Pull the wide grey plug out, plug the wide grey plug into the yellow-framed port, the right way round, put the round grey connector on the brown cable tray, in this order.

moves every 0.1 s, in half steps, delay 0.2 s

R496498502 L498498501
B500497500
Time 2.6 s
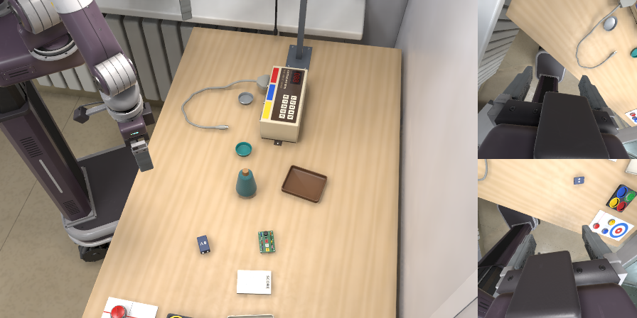C554 R443703410500600500535501406094e413593445 L454717549500600500535500406094e410606557

B501490501
B502480502
B503470502
B503461502
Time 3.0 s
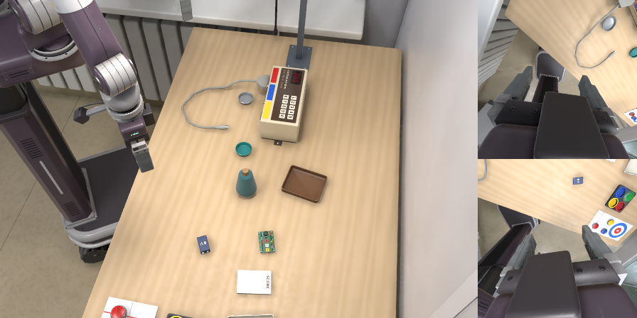C554 R444703407500600500535500406094e416593442 L456717546501600499536499407094e412606553

B504454503
B505447504
B506442504
B506439504
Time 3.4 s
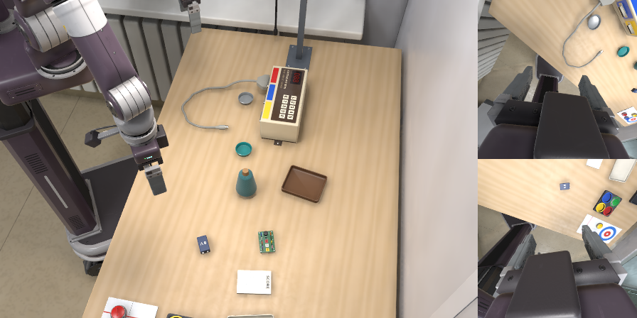C554 R454703390500600500536500407094e425593425 L464717529500600500536500407094e420606536

B506438505
B506438505
R497496503 B505439504
B505443504
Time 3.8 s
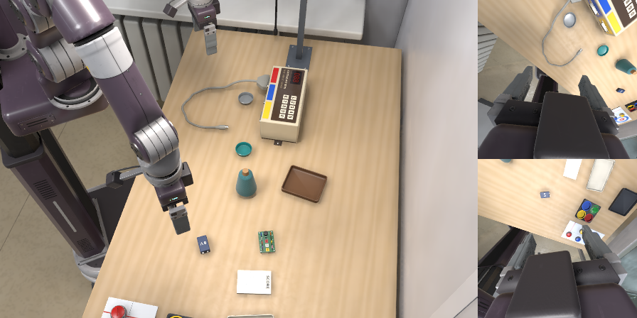C554 R468703367500600501537501407094e438593402 L476717506500600500538500407094e432606514

B505449504
B504455503
B503463502
B503473502
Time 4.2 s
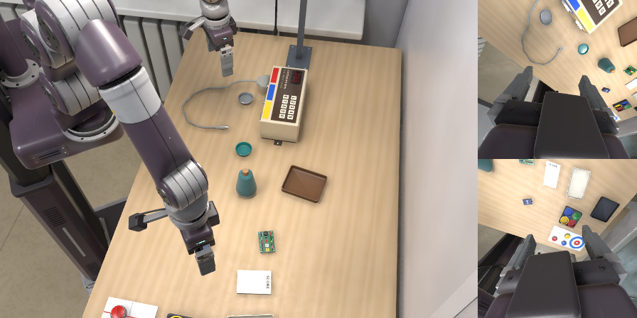C554 R478703350500600501538501408094e446593387 L485717489500600500539500408094e440606498

B502482502
hold
hold
hold
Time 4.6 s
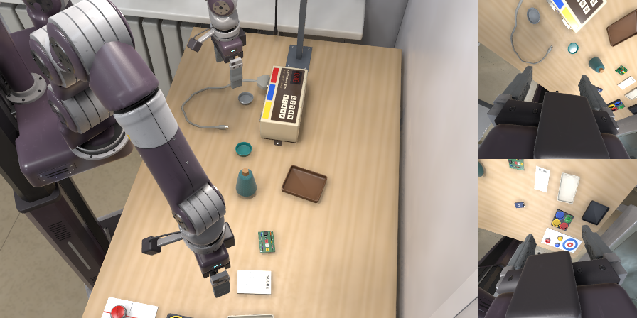C554 R484703341500600501539501408094e452593377 L490717480500600500539500408094e445606488

hold
hold
hold
hold
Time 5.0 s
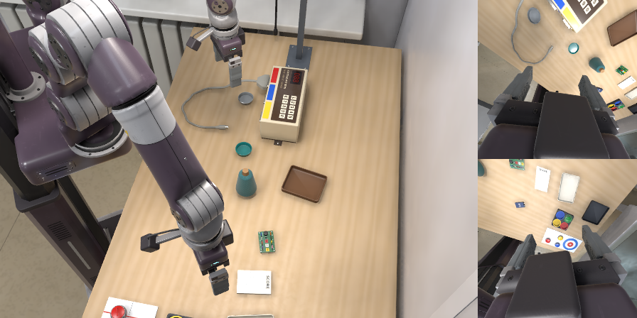C554 R484703342500600500539501408094e453593376 L490717481500600500539500408094e445606487

hold
hold
R502514539 L507528530501512497480
R508532576 L517558558500522496500
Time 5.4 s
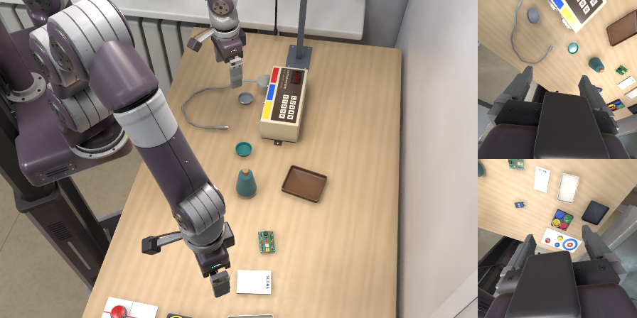C554 R484703341500600501539501408094e453593376 L490717481500600500539500408094e445606487

R512540591 L521572572499526494500
R511540594 L522572573499528494500
R511538592 L521570572501528493500
R510538590 L519570571500526491500
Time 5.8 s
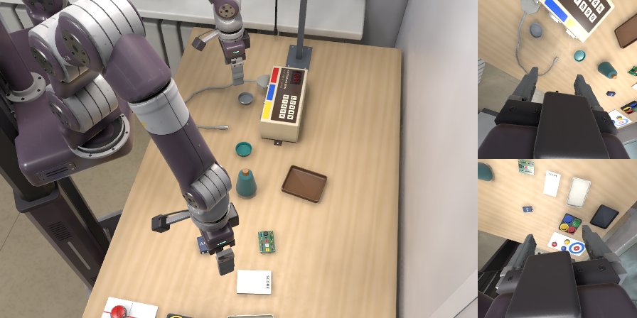C554 R486711359499600500539500408094e457594382 L494731494503600499522499402074e453616495

R508538591 L519570571500526491500
R509540593 L519570571503528492500
R509540593 L519572572503528492500
R511538592 L521570572500526491500
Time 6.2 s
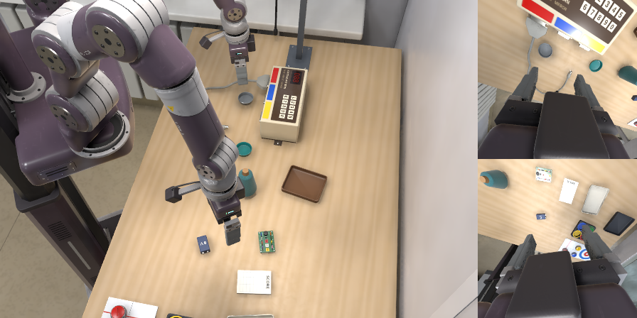C554 R488720378499600500539500408094e465598389 L499746509508600499502498400074e458630505

R511538592 L519566566500524491500
R509540593501498497500 L516558559501522493500
R509540593 L510538542502516495500
R509540593 L504518523
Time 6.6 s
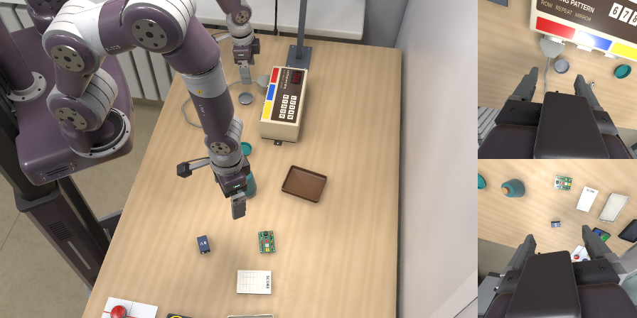C554 R491729397499600499539499408094e473603400 L504760523512599497484499401074e460645515

R511538592 L501506508501504497500
R510536585
R503522556
R499508522
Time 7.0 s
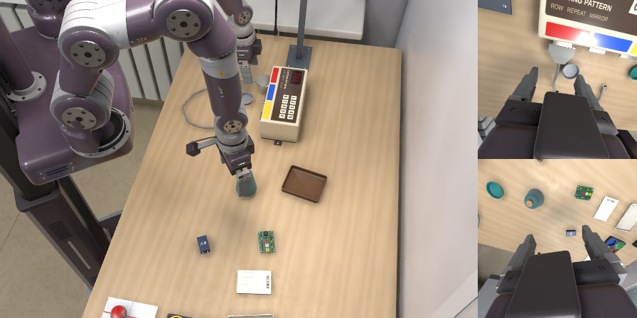C554 R493736413499600499539499408094e478609411 L505763526513599497480499402074e460648517

hold
hold
L497498499
hold
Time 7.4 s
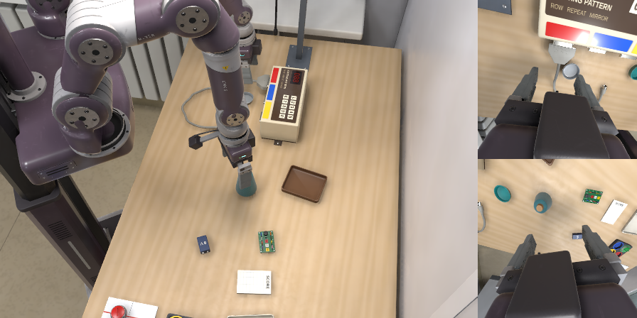C554 R493738418500600500539500408094e480612416 L505763526514599497480500402074e460648517

R498498501 L496498500
L496496500
hold
hold
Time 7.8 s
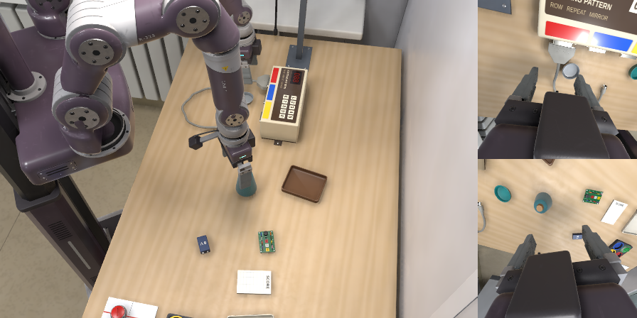C554 R493738418500600500539500408094e480612416 L504763526514599497480500402074e460647517

hold
R498496501 L518512496
L535526491502498499500
L539530489
R497500499 L535530491
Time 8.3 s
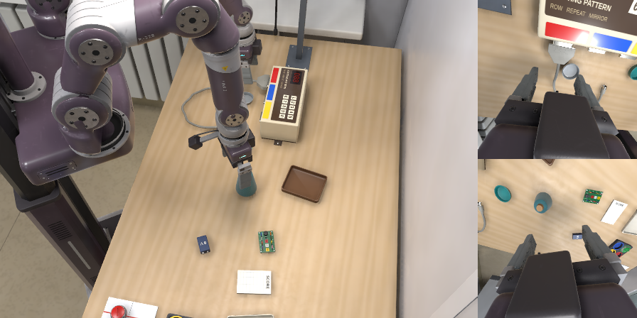C554 R493738418500600500539500408094e480612416 L507765525513599497480500402074e462652516

L524528494
L514526496
L506518499
R498498501 L500510500
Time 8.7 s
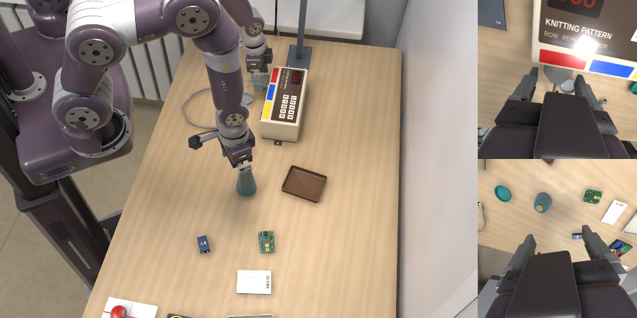C554 R493738418500600500539500408094e480612416 L514771523513599498481500402074e463661514

hold
hold
hold
L497498499499500498460
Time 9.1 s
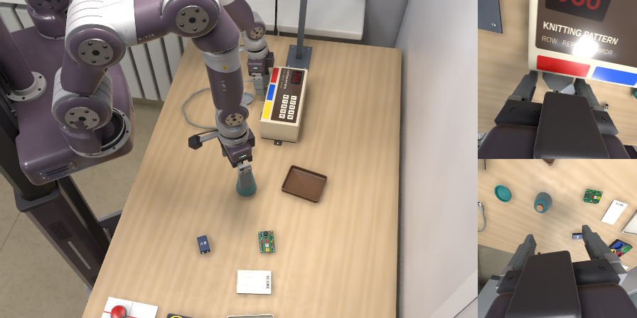C554 R493738418500600500539500408094e480612416 L514774523514599498480500402074e463663514

L497498499499500498460
L498500501500500500460
L498498501500500500490
L496498500500500500490
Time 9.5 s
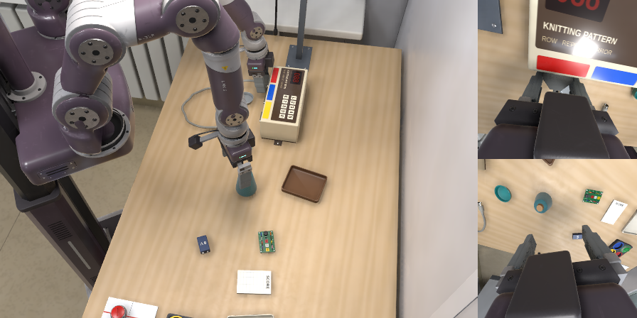C554 R493738418500600500539500408094e480612416 L514774523514599497481500402053e463663514

L487498501500500500490
L477498504
L468498506
L457498506
L442498502
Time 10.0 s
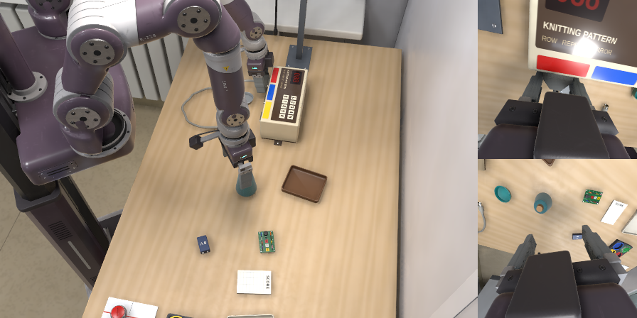C554 R494738418500600500539500408094e480612416 L514774523516599497480501402053e463661515

L446496492
L466498463
L480502432
L486500416
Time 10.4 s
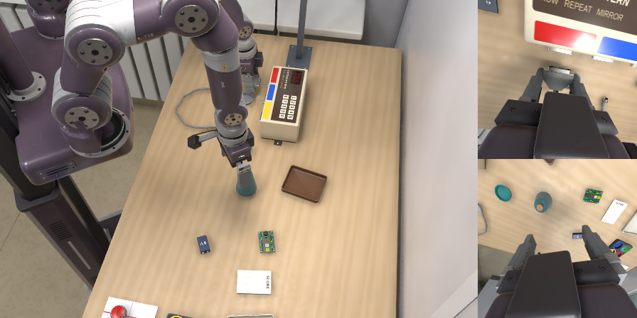C554 R492738418500600500539500408094e480612416 L504773522515599498481500402053e461656514

L483498413
L481496414
L483498418
L491498427
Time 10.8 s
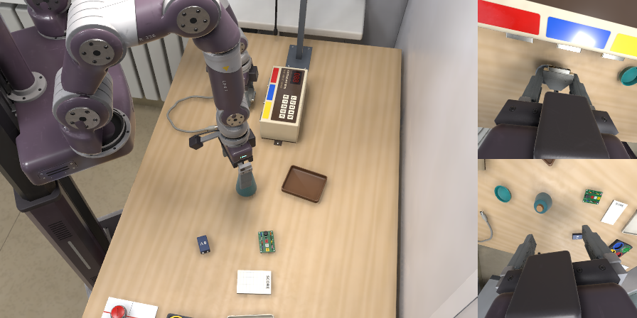C554 R493738418500600500539500408094e480612416 L501774504514599498481501402053e463654501

L500498441
L511498462
L519498485500500500500
L517498494
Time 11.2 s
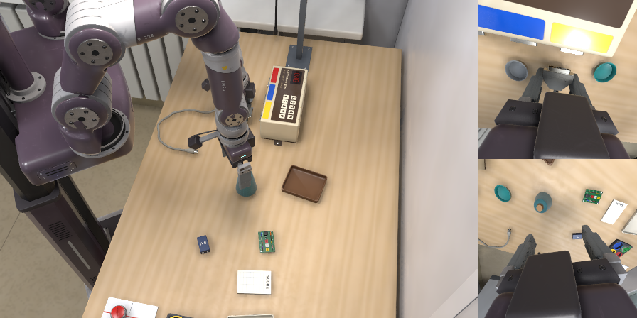C554 R493738418500600500539500408094e480612416 L499774491514599498481500402053e464653493

L510498498
L504498500
hold
L500498500
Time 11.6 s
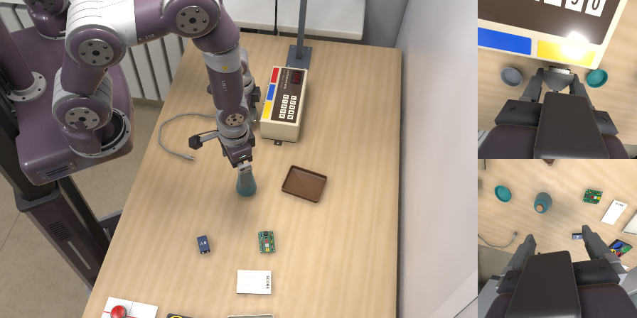C554 R493738418500600500539500408094e480612416 L503774489514599498481500402053e464655492

hold
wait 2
L500496500
L504496498
L505498498
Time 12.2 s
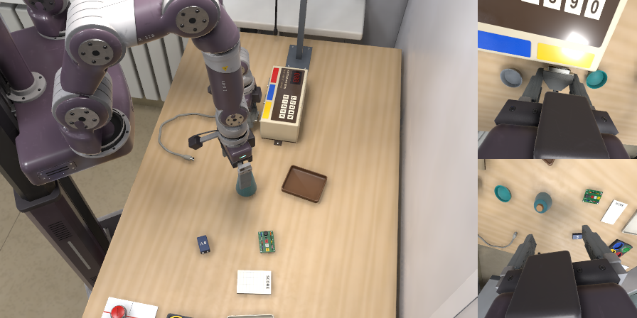C554 R493738418500600500539500408094e480612416 L504774488514599498481500402053e464655492

L506498499
L508498499
L510498498
L516498497
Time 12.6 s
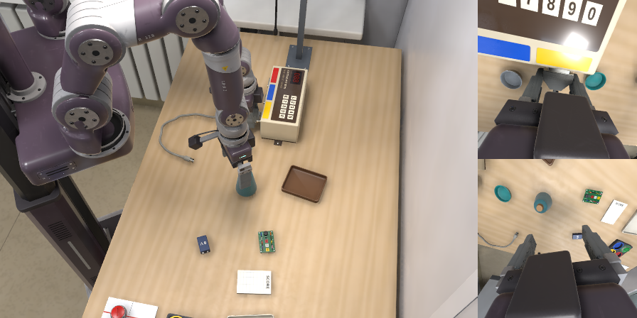C554 R493738418500600500539500408094e480612416 L505774488514599498481500402053e464655491

L524498496499502498500
L530498493
L536500493
L536500493
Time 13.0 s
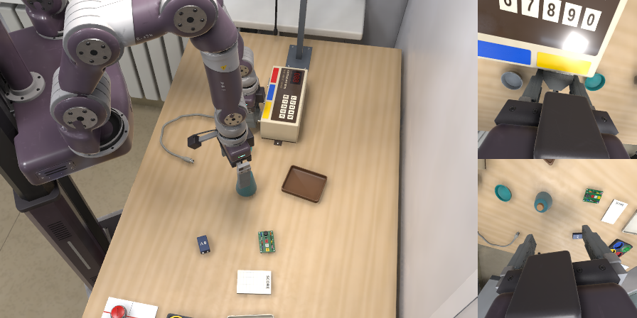C554 R492738418500600500539500408094e480612417 L506773488512599498480500402053e465657491

L532498494
L516498497
L502496499
L496496500
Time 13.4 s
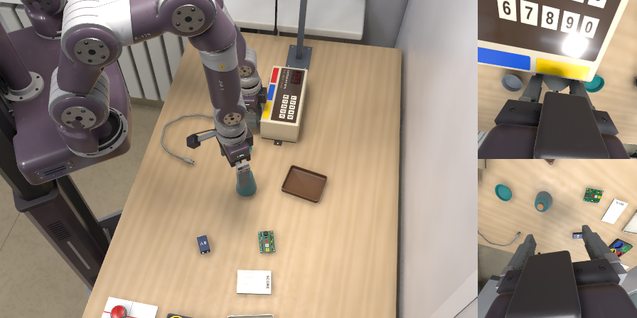C554 R492738418500600500539500408094e480612416 L507774488512599498480500402053e465658491

L490496502
L489496500
hold
hold
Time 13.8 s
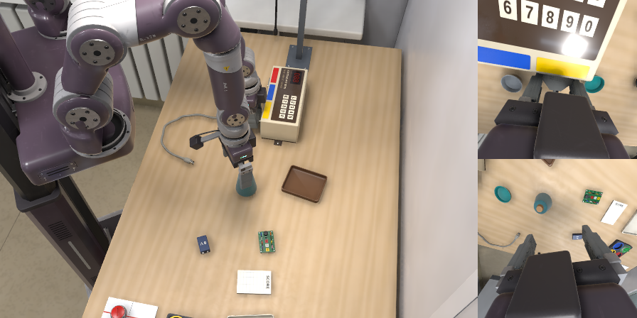C554 R494738418500600500539500408094e480612416 L507774488514599497480500402053e465656491

hold
R470518527502516499460 L492496501
R447540552502532499460 L496496500500500500519
R436548562500538500460
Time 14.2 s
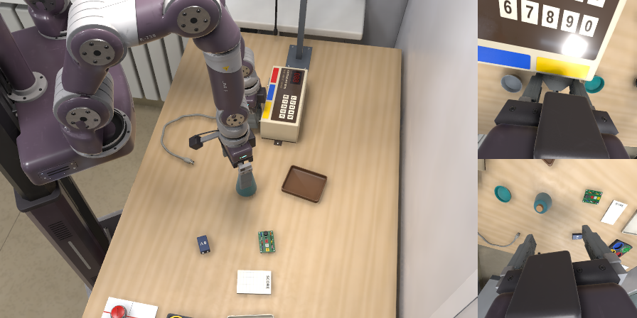C554 R493739419500600500538500408094e480613418 L507774488515599497480500402053e465656491

R438546561500540500482 L496490502
R438548561502540499500 L493466503
R438548561502538499500 L484438507
R438548561502538499500 L468434521499494503500
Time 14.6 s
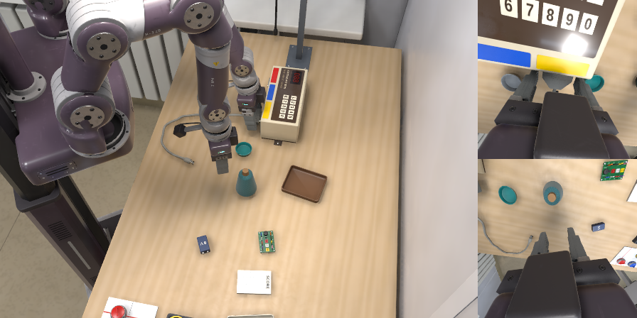C554 R480749431500600499511499401040e477623433 L507772488515599497480500402072e464653491

R438548561502538499500 L449446538500486504500
R436548562503538501500 L436458553499480507500
R436546562503538501500 L429466561499476507500
R440544558503536501500 L426468564499476507500
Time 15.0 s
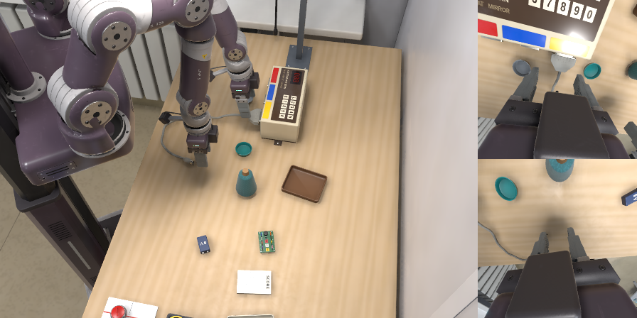C554 R467760444501600498483499402040e469634451 L499760493514599498487500401072e461639496

R448538550503532501500 L423468563501476506500
R463526534503522501500 L423468563501476508500
R481512517503512501500 L423470563500476509500
R494504505 L423470563499476507500
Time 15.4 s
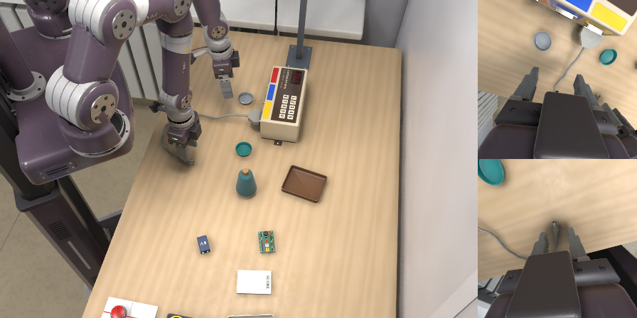C554 R456769455500600498459499409040e459642462 L484753507510600499504499400072e456629506

Re512504523 L425470562501476506500
Re512502523 L422470561501474508500
Re508502512 L422470561500474509500
L420470562499476507500
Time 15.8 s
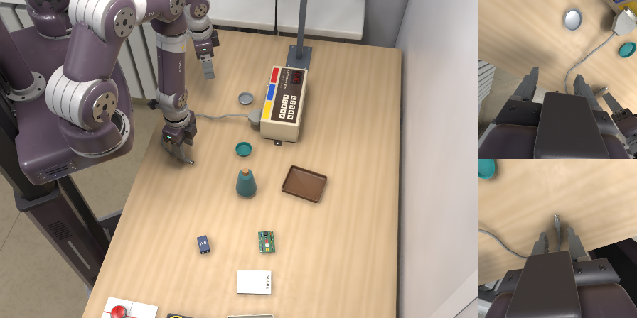C554 R454770456500600499456499410040e459643464 L469747521505600500522499402072e448621517

L428474559501478506500
L450484536500486504500
hold
hold
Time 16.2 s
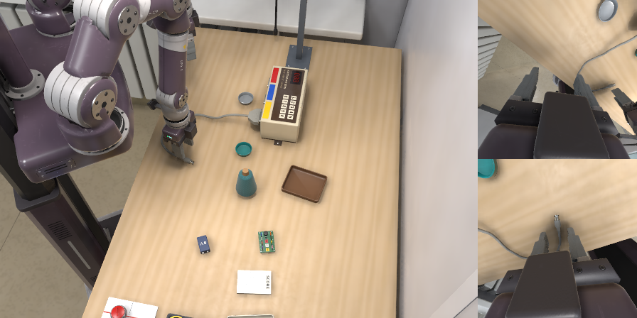C554 R454770457500600499456499410040e460643465 L454741533501600500538499407072e441615527

hold
hold
hold
hold
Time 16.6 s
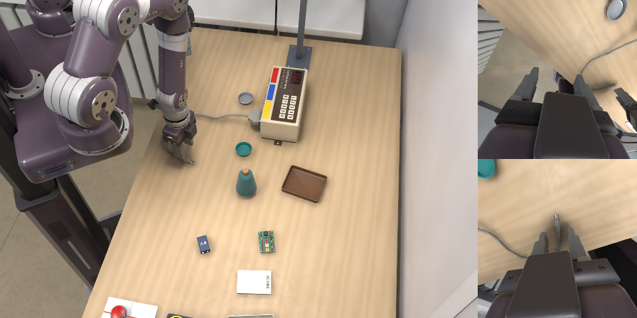C554 R454770456500600499456499410040e460643465 L453741534500600500538500408072e441615527

L498498496
hold
hold
hold
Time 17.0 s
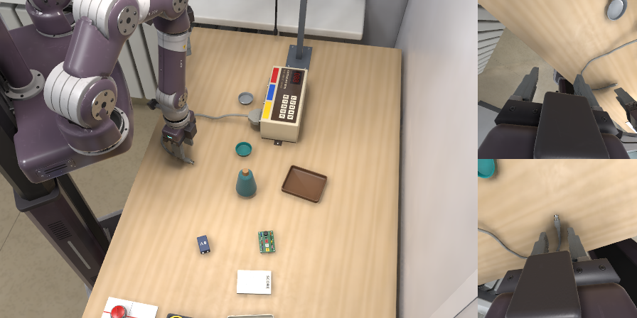C554 R454770457500600499456499410040e460643465 L453741534500600500539499408072e441615527

R498526496502504499500
R498554496502506499500
R500558496
R501546497
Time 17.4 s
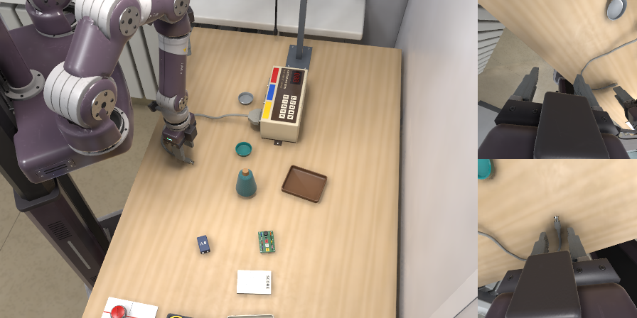C554 R454776456500600500454500411040e460649466 L453741534500600500539499408072e441615527

R499530498
R497514499500500500460
R497504499
hold
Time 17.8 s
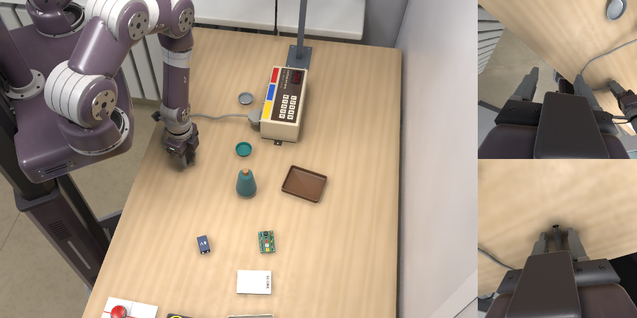C554 R454783456500600500454500411026e460657466 L453741534500600500539499408072e441615527

hold
R503496497502502499500
R517476499502508499500
R533456500500516500500
R554454504500524500500
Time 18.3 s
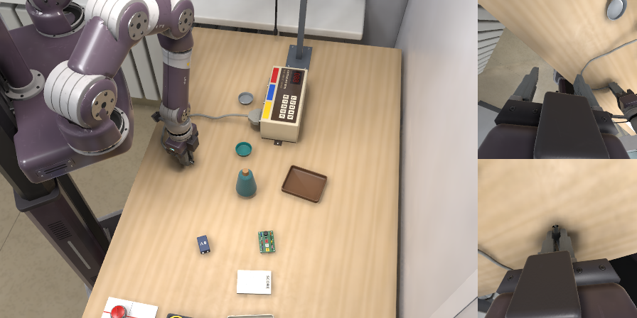C554 R455783456500600500452500412014e462655465 L453741534500600500538499408072e441615527

R572462505500532500500
R588470506497540499500
R597476507497544499500
R595480507500544500500
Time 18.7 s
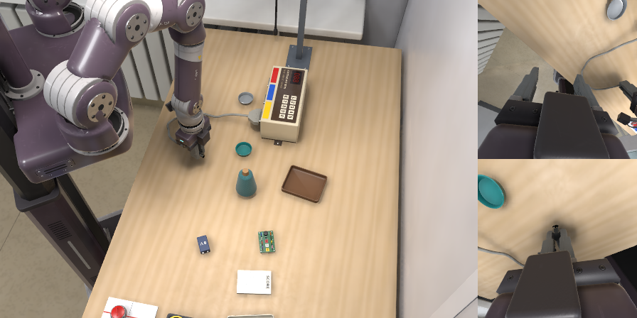C554 R468774457500600501436500423014e472646458 L453741534500600500539499408072e441615527

R591482507502542499500
R593480506502542499500
R597478507504546498500
R602478507510548498500
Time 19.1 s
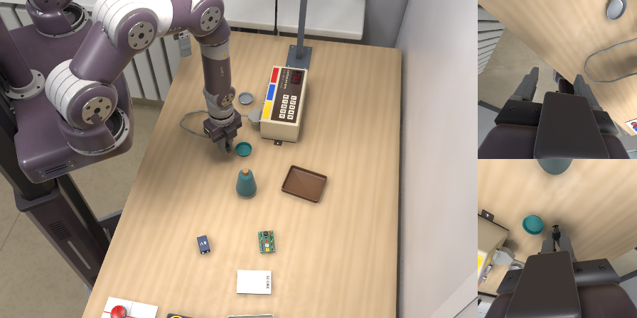C554 R488770459500600500415500447014e480643451 L453741534500600500539499408072e441615527

R603478509519546498500
R602474507521546497500
R600470508517546494500
R597468507513544494500
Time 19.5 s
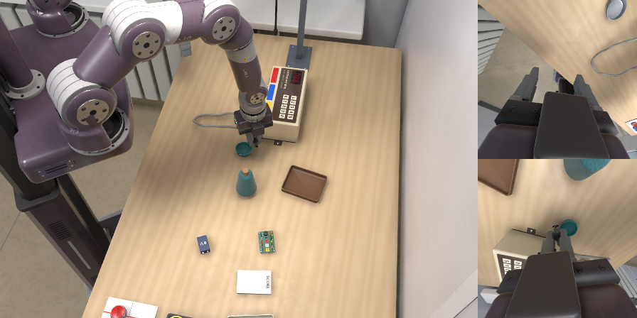C554 R507766461500600507403502475014e486643445 L453741534500600500538499408072e441615527

R595468507508544494500
R595474507506544495500
R595478507506544495500
R597484507506544495500
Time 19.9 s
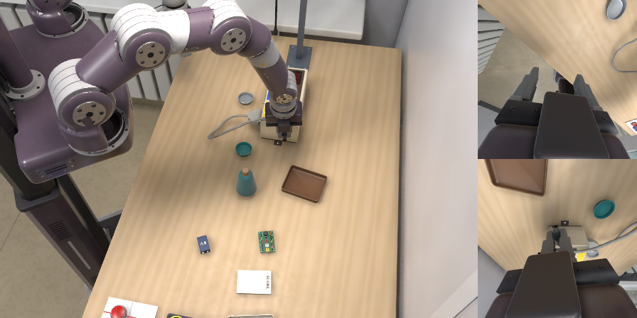C554 R531760463508598516401506512014e493644438 L453741534500600500539500408072e441615527

R597490507506546493500
R589494504504546494500
R573494502502542495500
R542496496501536497500
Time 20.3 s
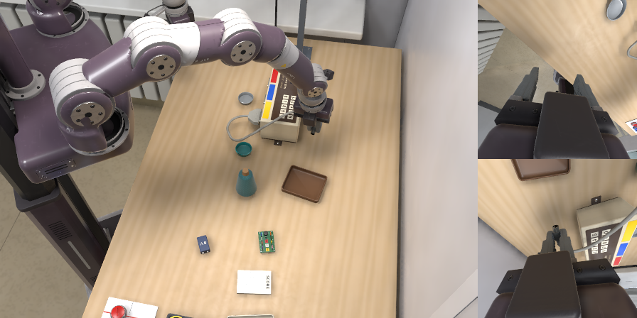C554 R552757465515598516410507544014e497654437 L453741534500600500538500408072e441615527

R509502491499530503500
R471510485497522508500
R437518478495516513500
R413524473496512515500
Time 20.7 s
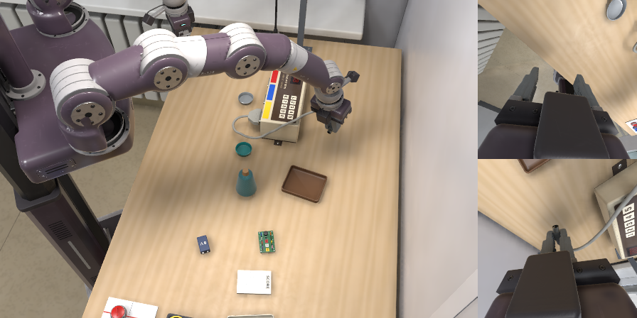C554 R559758464518598511424506565014e498657437 L453741534500600500538500408072e441615527

R404528471496510520500
R404528471496506520500
R411528472495502518500
R426524472496494515500
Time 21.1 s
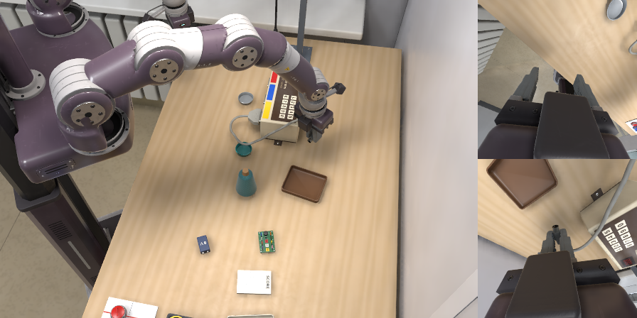C554 R544762459509599507429501570014e496652437 L453741534500600500538500408072e441615527

R445518474497484512500
R467514475497470508500
R487510475498460501500
R503504477499454498500
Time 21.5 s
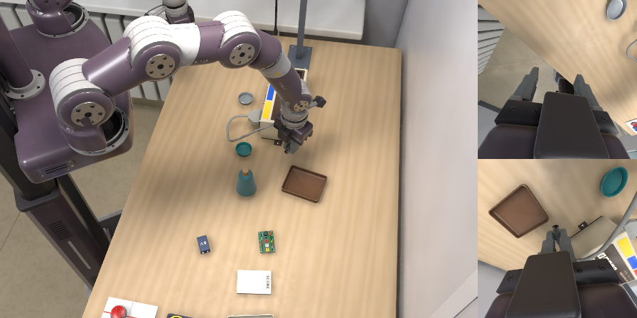C554 R528768453497600504424495565014e496651436 L453741534500600500539500408072e441615527

R510502478501450497500
R512502477503448497500
R512502477502448495500
R512500479502450495500
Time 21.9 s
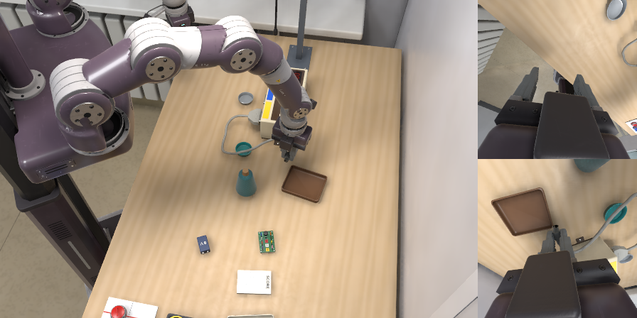C554 R529770448497600503406496534014e497652433 L453741534500600500538500408072e441615527

R512502479503450497500
R512502479504448498500
R512502477504446498500
R512502477503448497500
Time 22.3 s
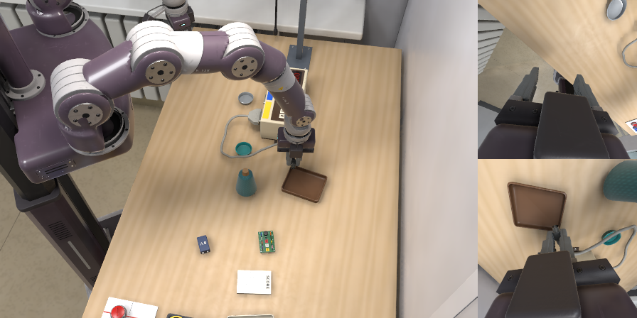C554 R532770444498600505400498496014e498654429 L453741534500600500539500408072e441615527

R512502477503448497500
R511504480502452499500
R510506482502458499500
R505506487502470499500
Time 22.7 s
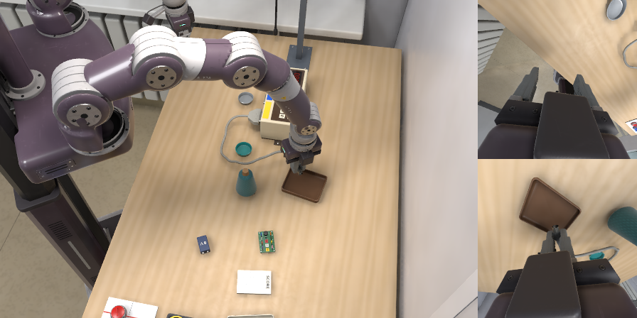C554 R535771439497600507409500458014e499656426 L453741534500600500538500408072e441615527

R503502492502484499500
R501498497500494500500
hold
R498498501
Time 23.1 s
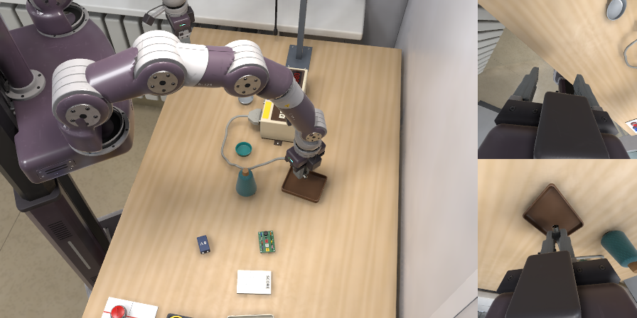C554 R536773437496600507419501442014e500658424 L453741534500600500539500408072e441615527

hold
hold
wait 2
R494518501502488499500
R492536501502478499500
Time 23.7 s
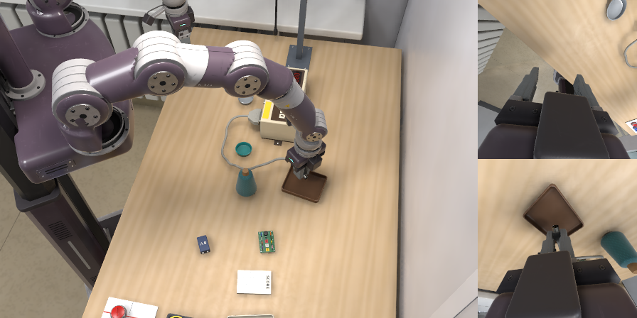C554 R536773437496600507419501442014e500658424 L453741534500600500538500408072e441615527

R493542503502482499500
R496536502502490499500
R497524499
R499508498500498500512
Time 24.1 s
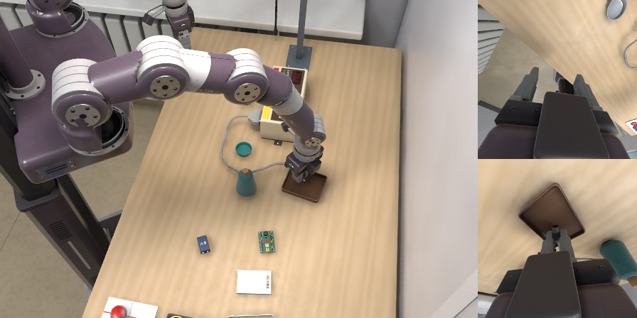C554 R535780437495600508426501433014e499666424 L453741534500600500539500408072e441615527

hold
R498500501
hold
R497494499
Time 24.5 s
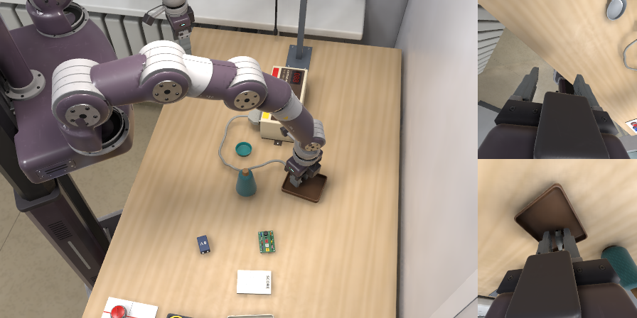C554 R535782437494600508427501432026e499668424 L453741534500600500539500408072e441615527

R497478499
R497456499501500497534
R497434499
R492420497
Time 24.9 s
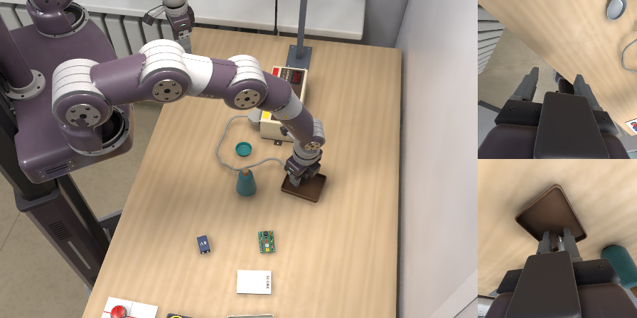C554 R535779437495600508427501432026e499663424 L453741534500600500539500408072e441615527

R484416494499500503500
R475414489
R468414488
R466418487
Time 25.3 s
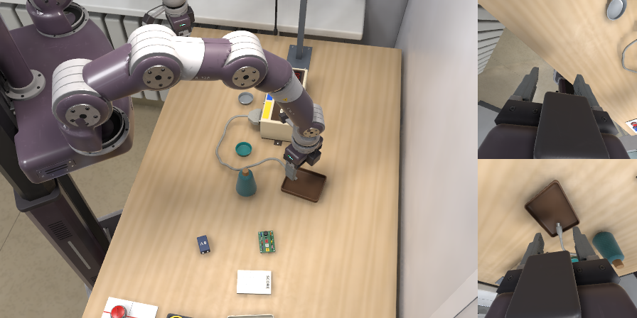C554 R533763436495600508427502432060e498645423 L453741534500600500538500408072e441615527

R476448491
hold
hold
hold
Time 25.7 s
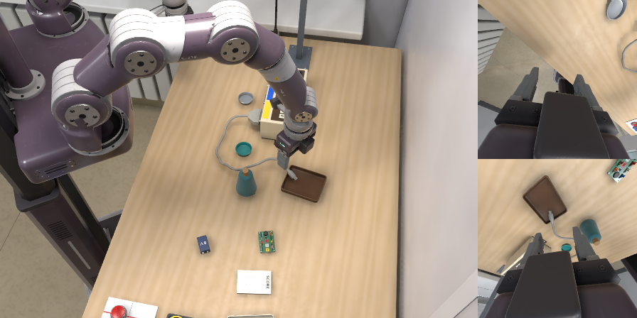C554 R528750434496600508427502432060e495633422 L453740534500600500539500408072e441615527

hold
hold
hold
hold
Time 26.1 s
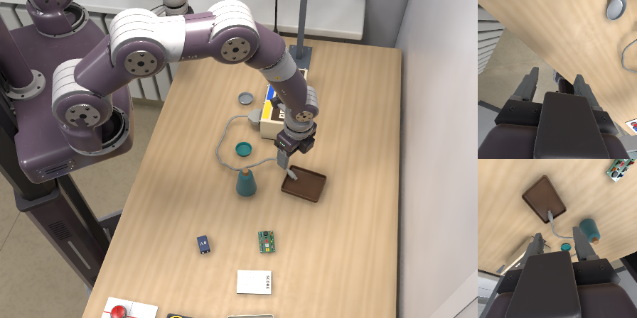C554 R528750434495600508427501432060e495633422 L453741534500600500538500408072e441615527

hold
hold
hold
hold
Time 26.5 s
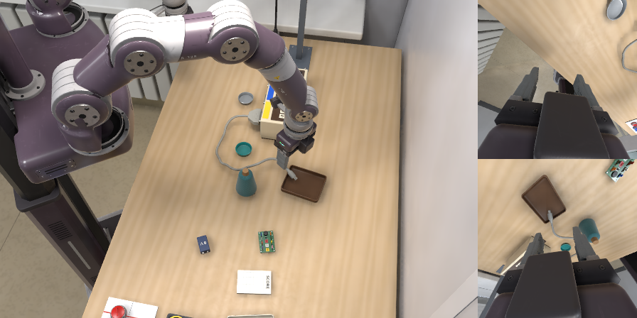C554 R528750434494600508427501432060e495633422 L453741534500600500538500408072e441615527

hold
hold
hold
hold
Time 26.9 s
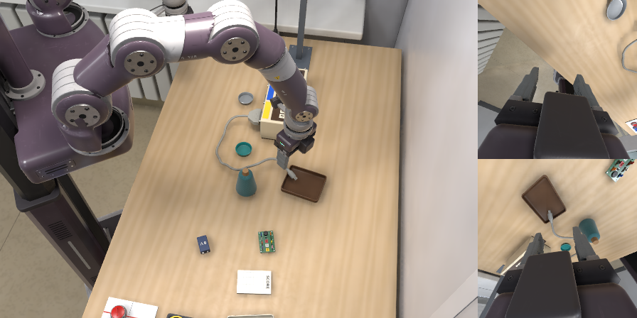C554 R528750434494600508427501432060e495633422 L453741534500600500538500408072e441615527

hold
hold
hold
hold
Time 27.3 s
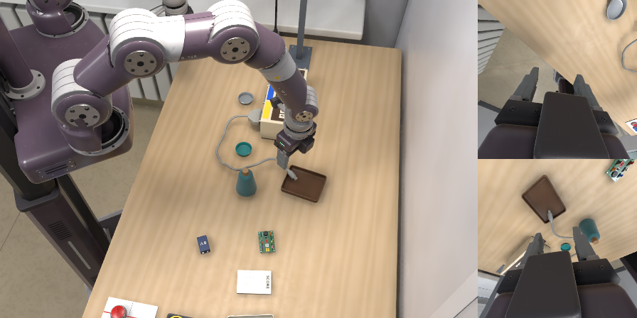C554 R528750434494600508427501432060e495633422 L453741534500600500539500408072e441615527

done
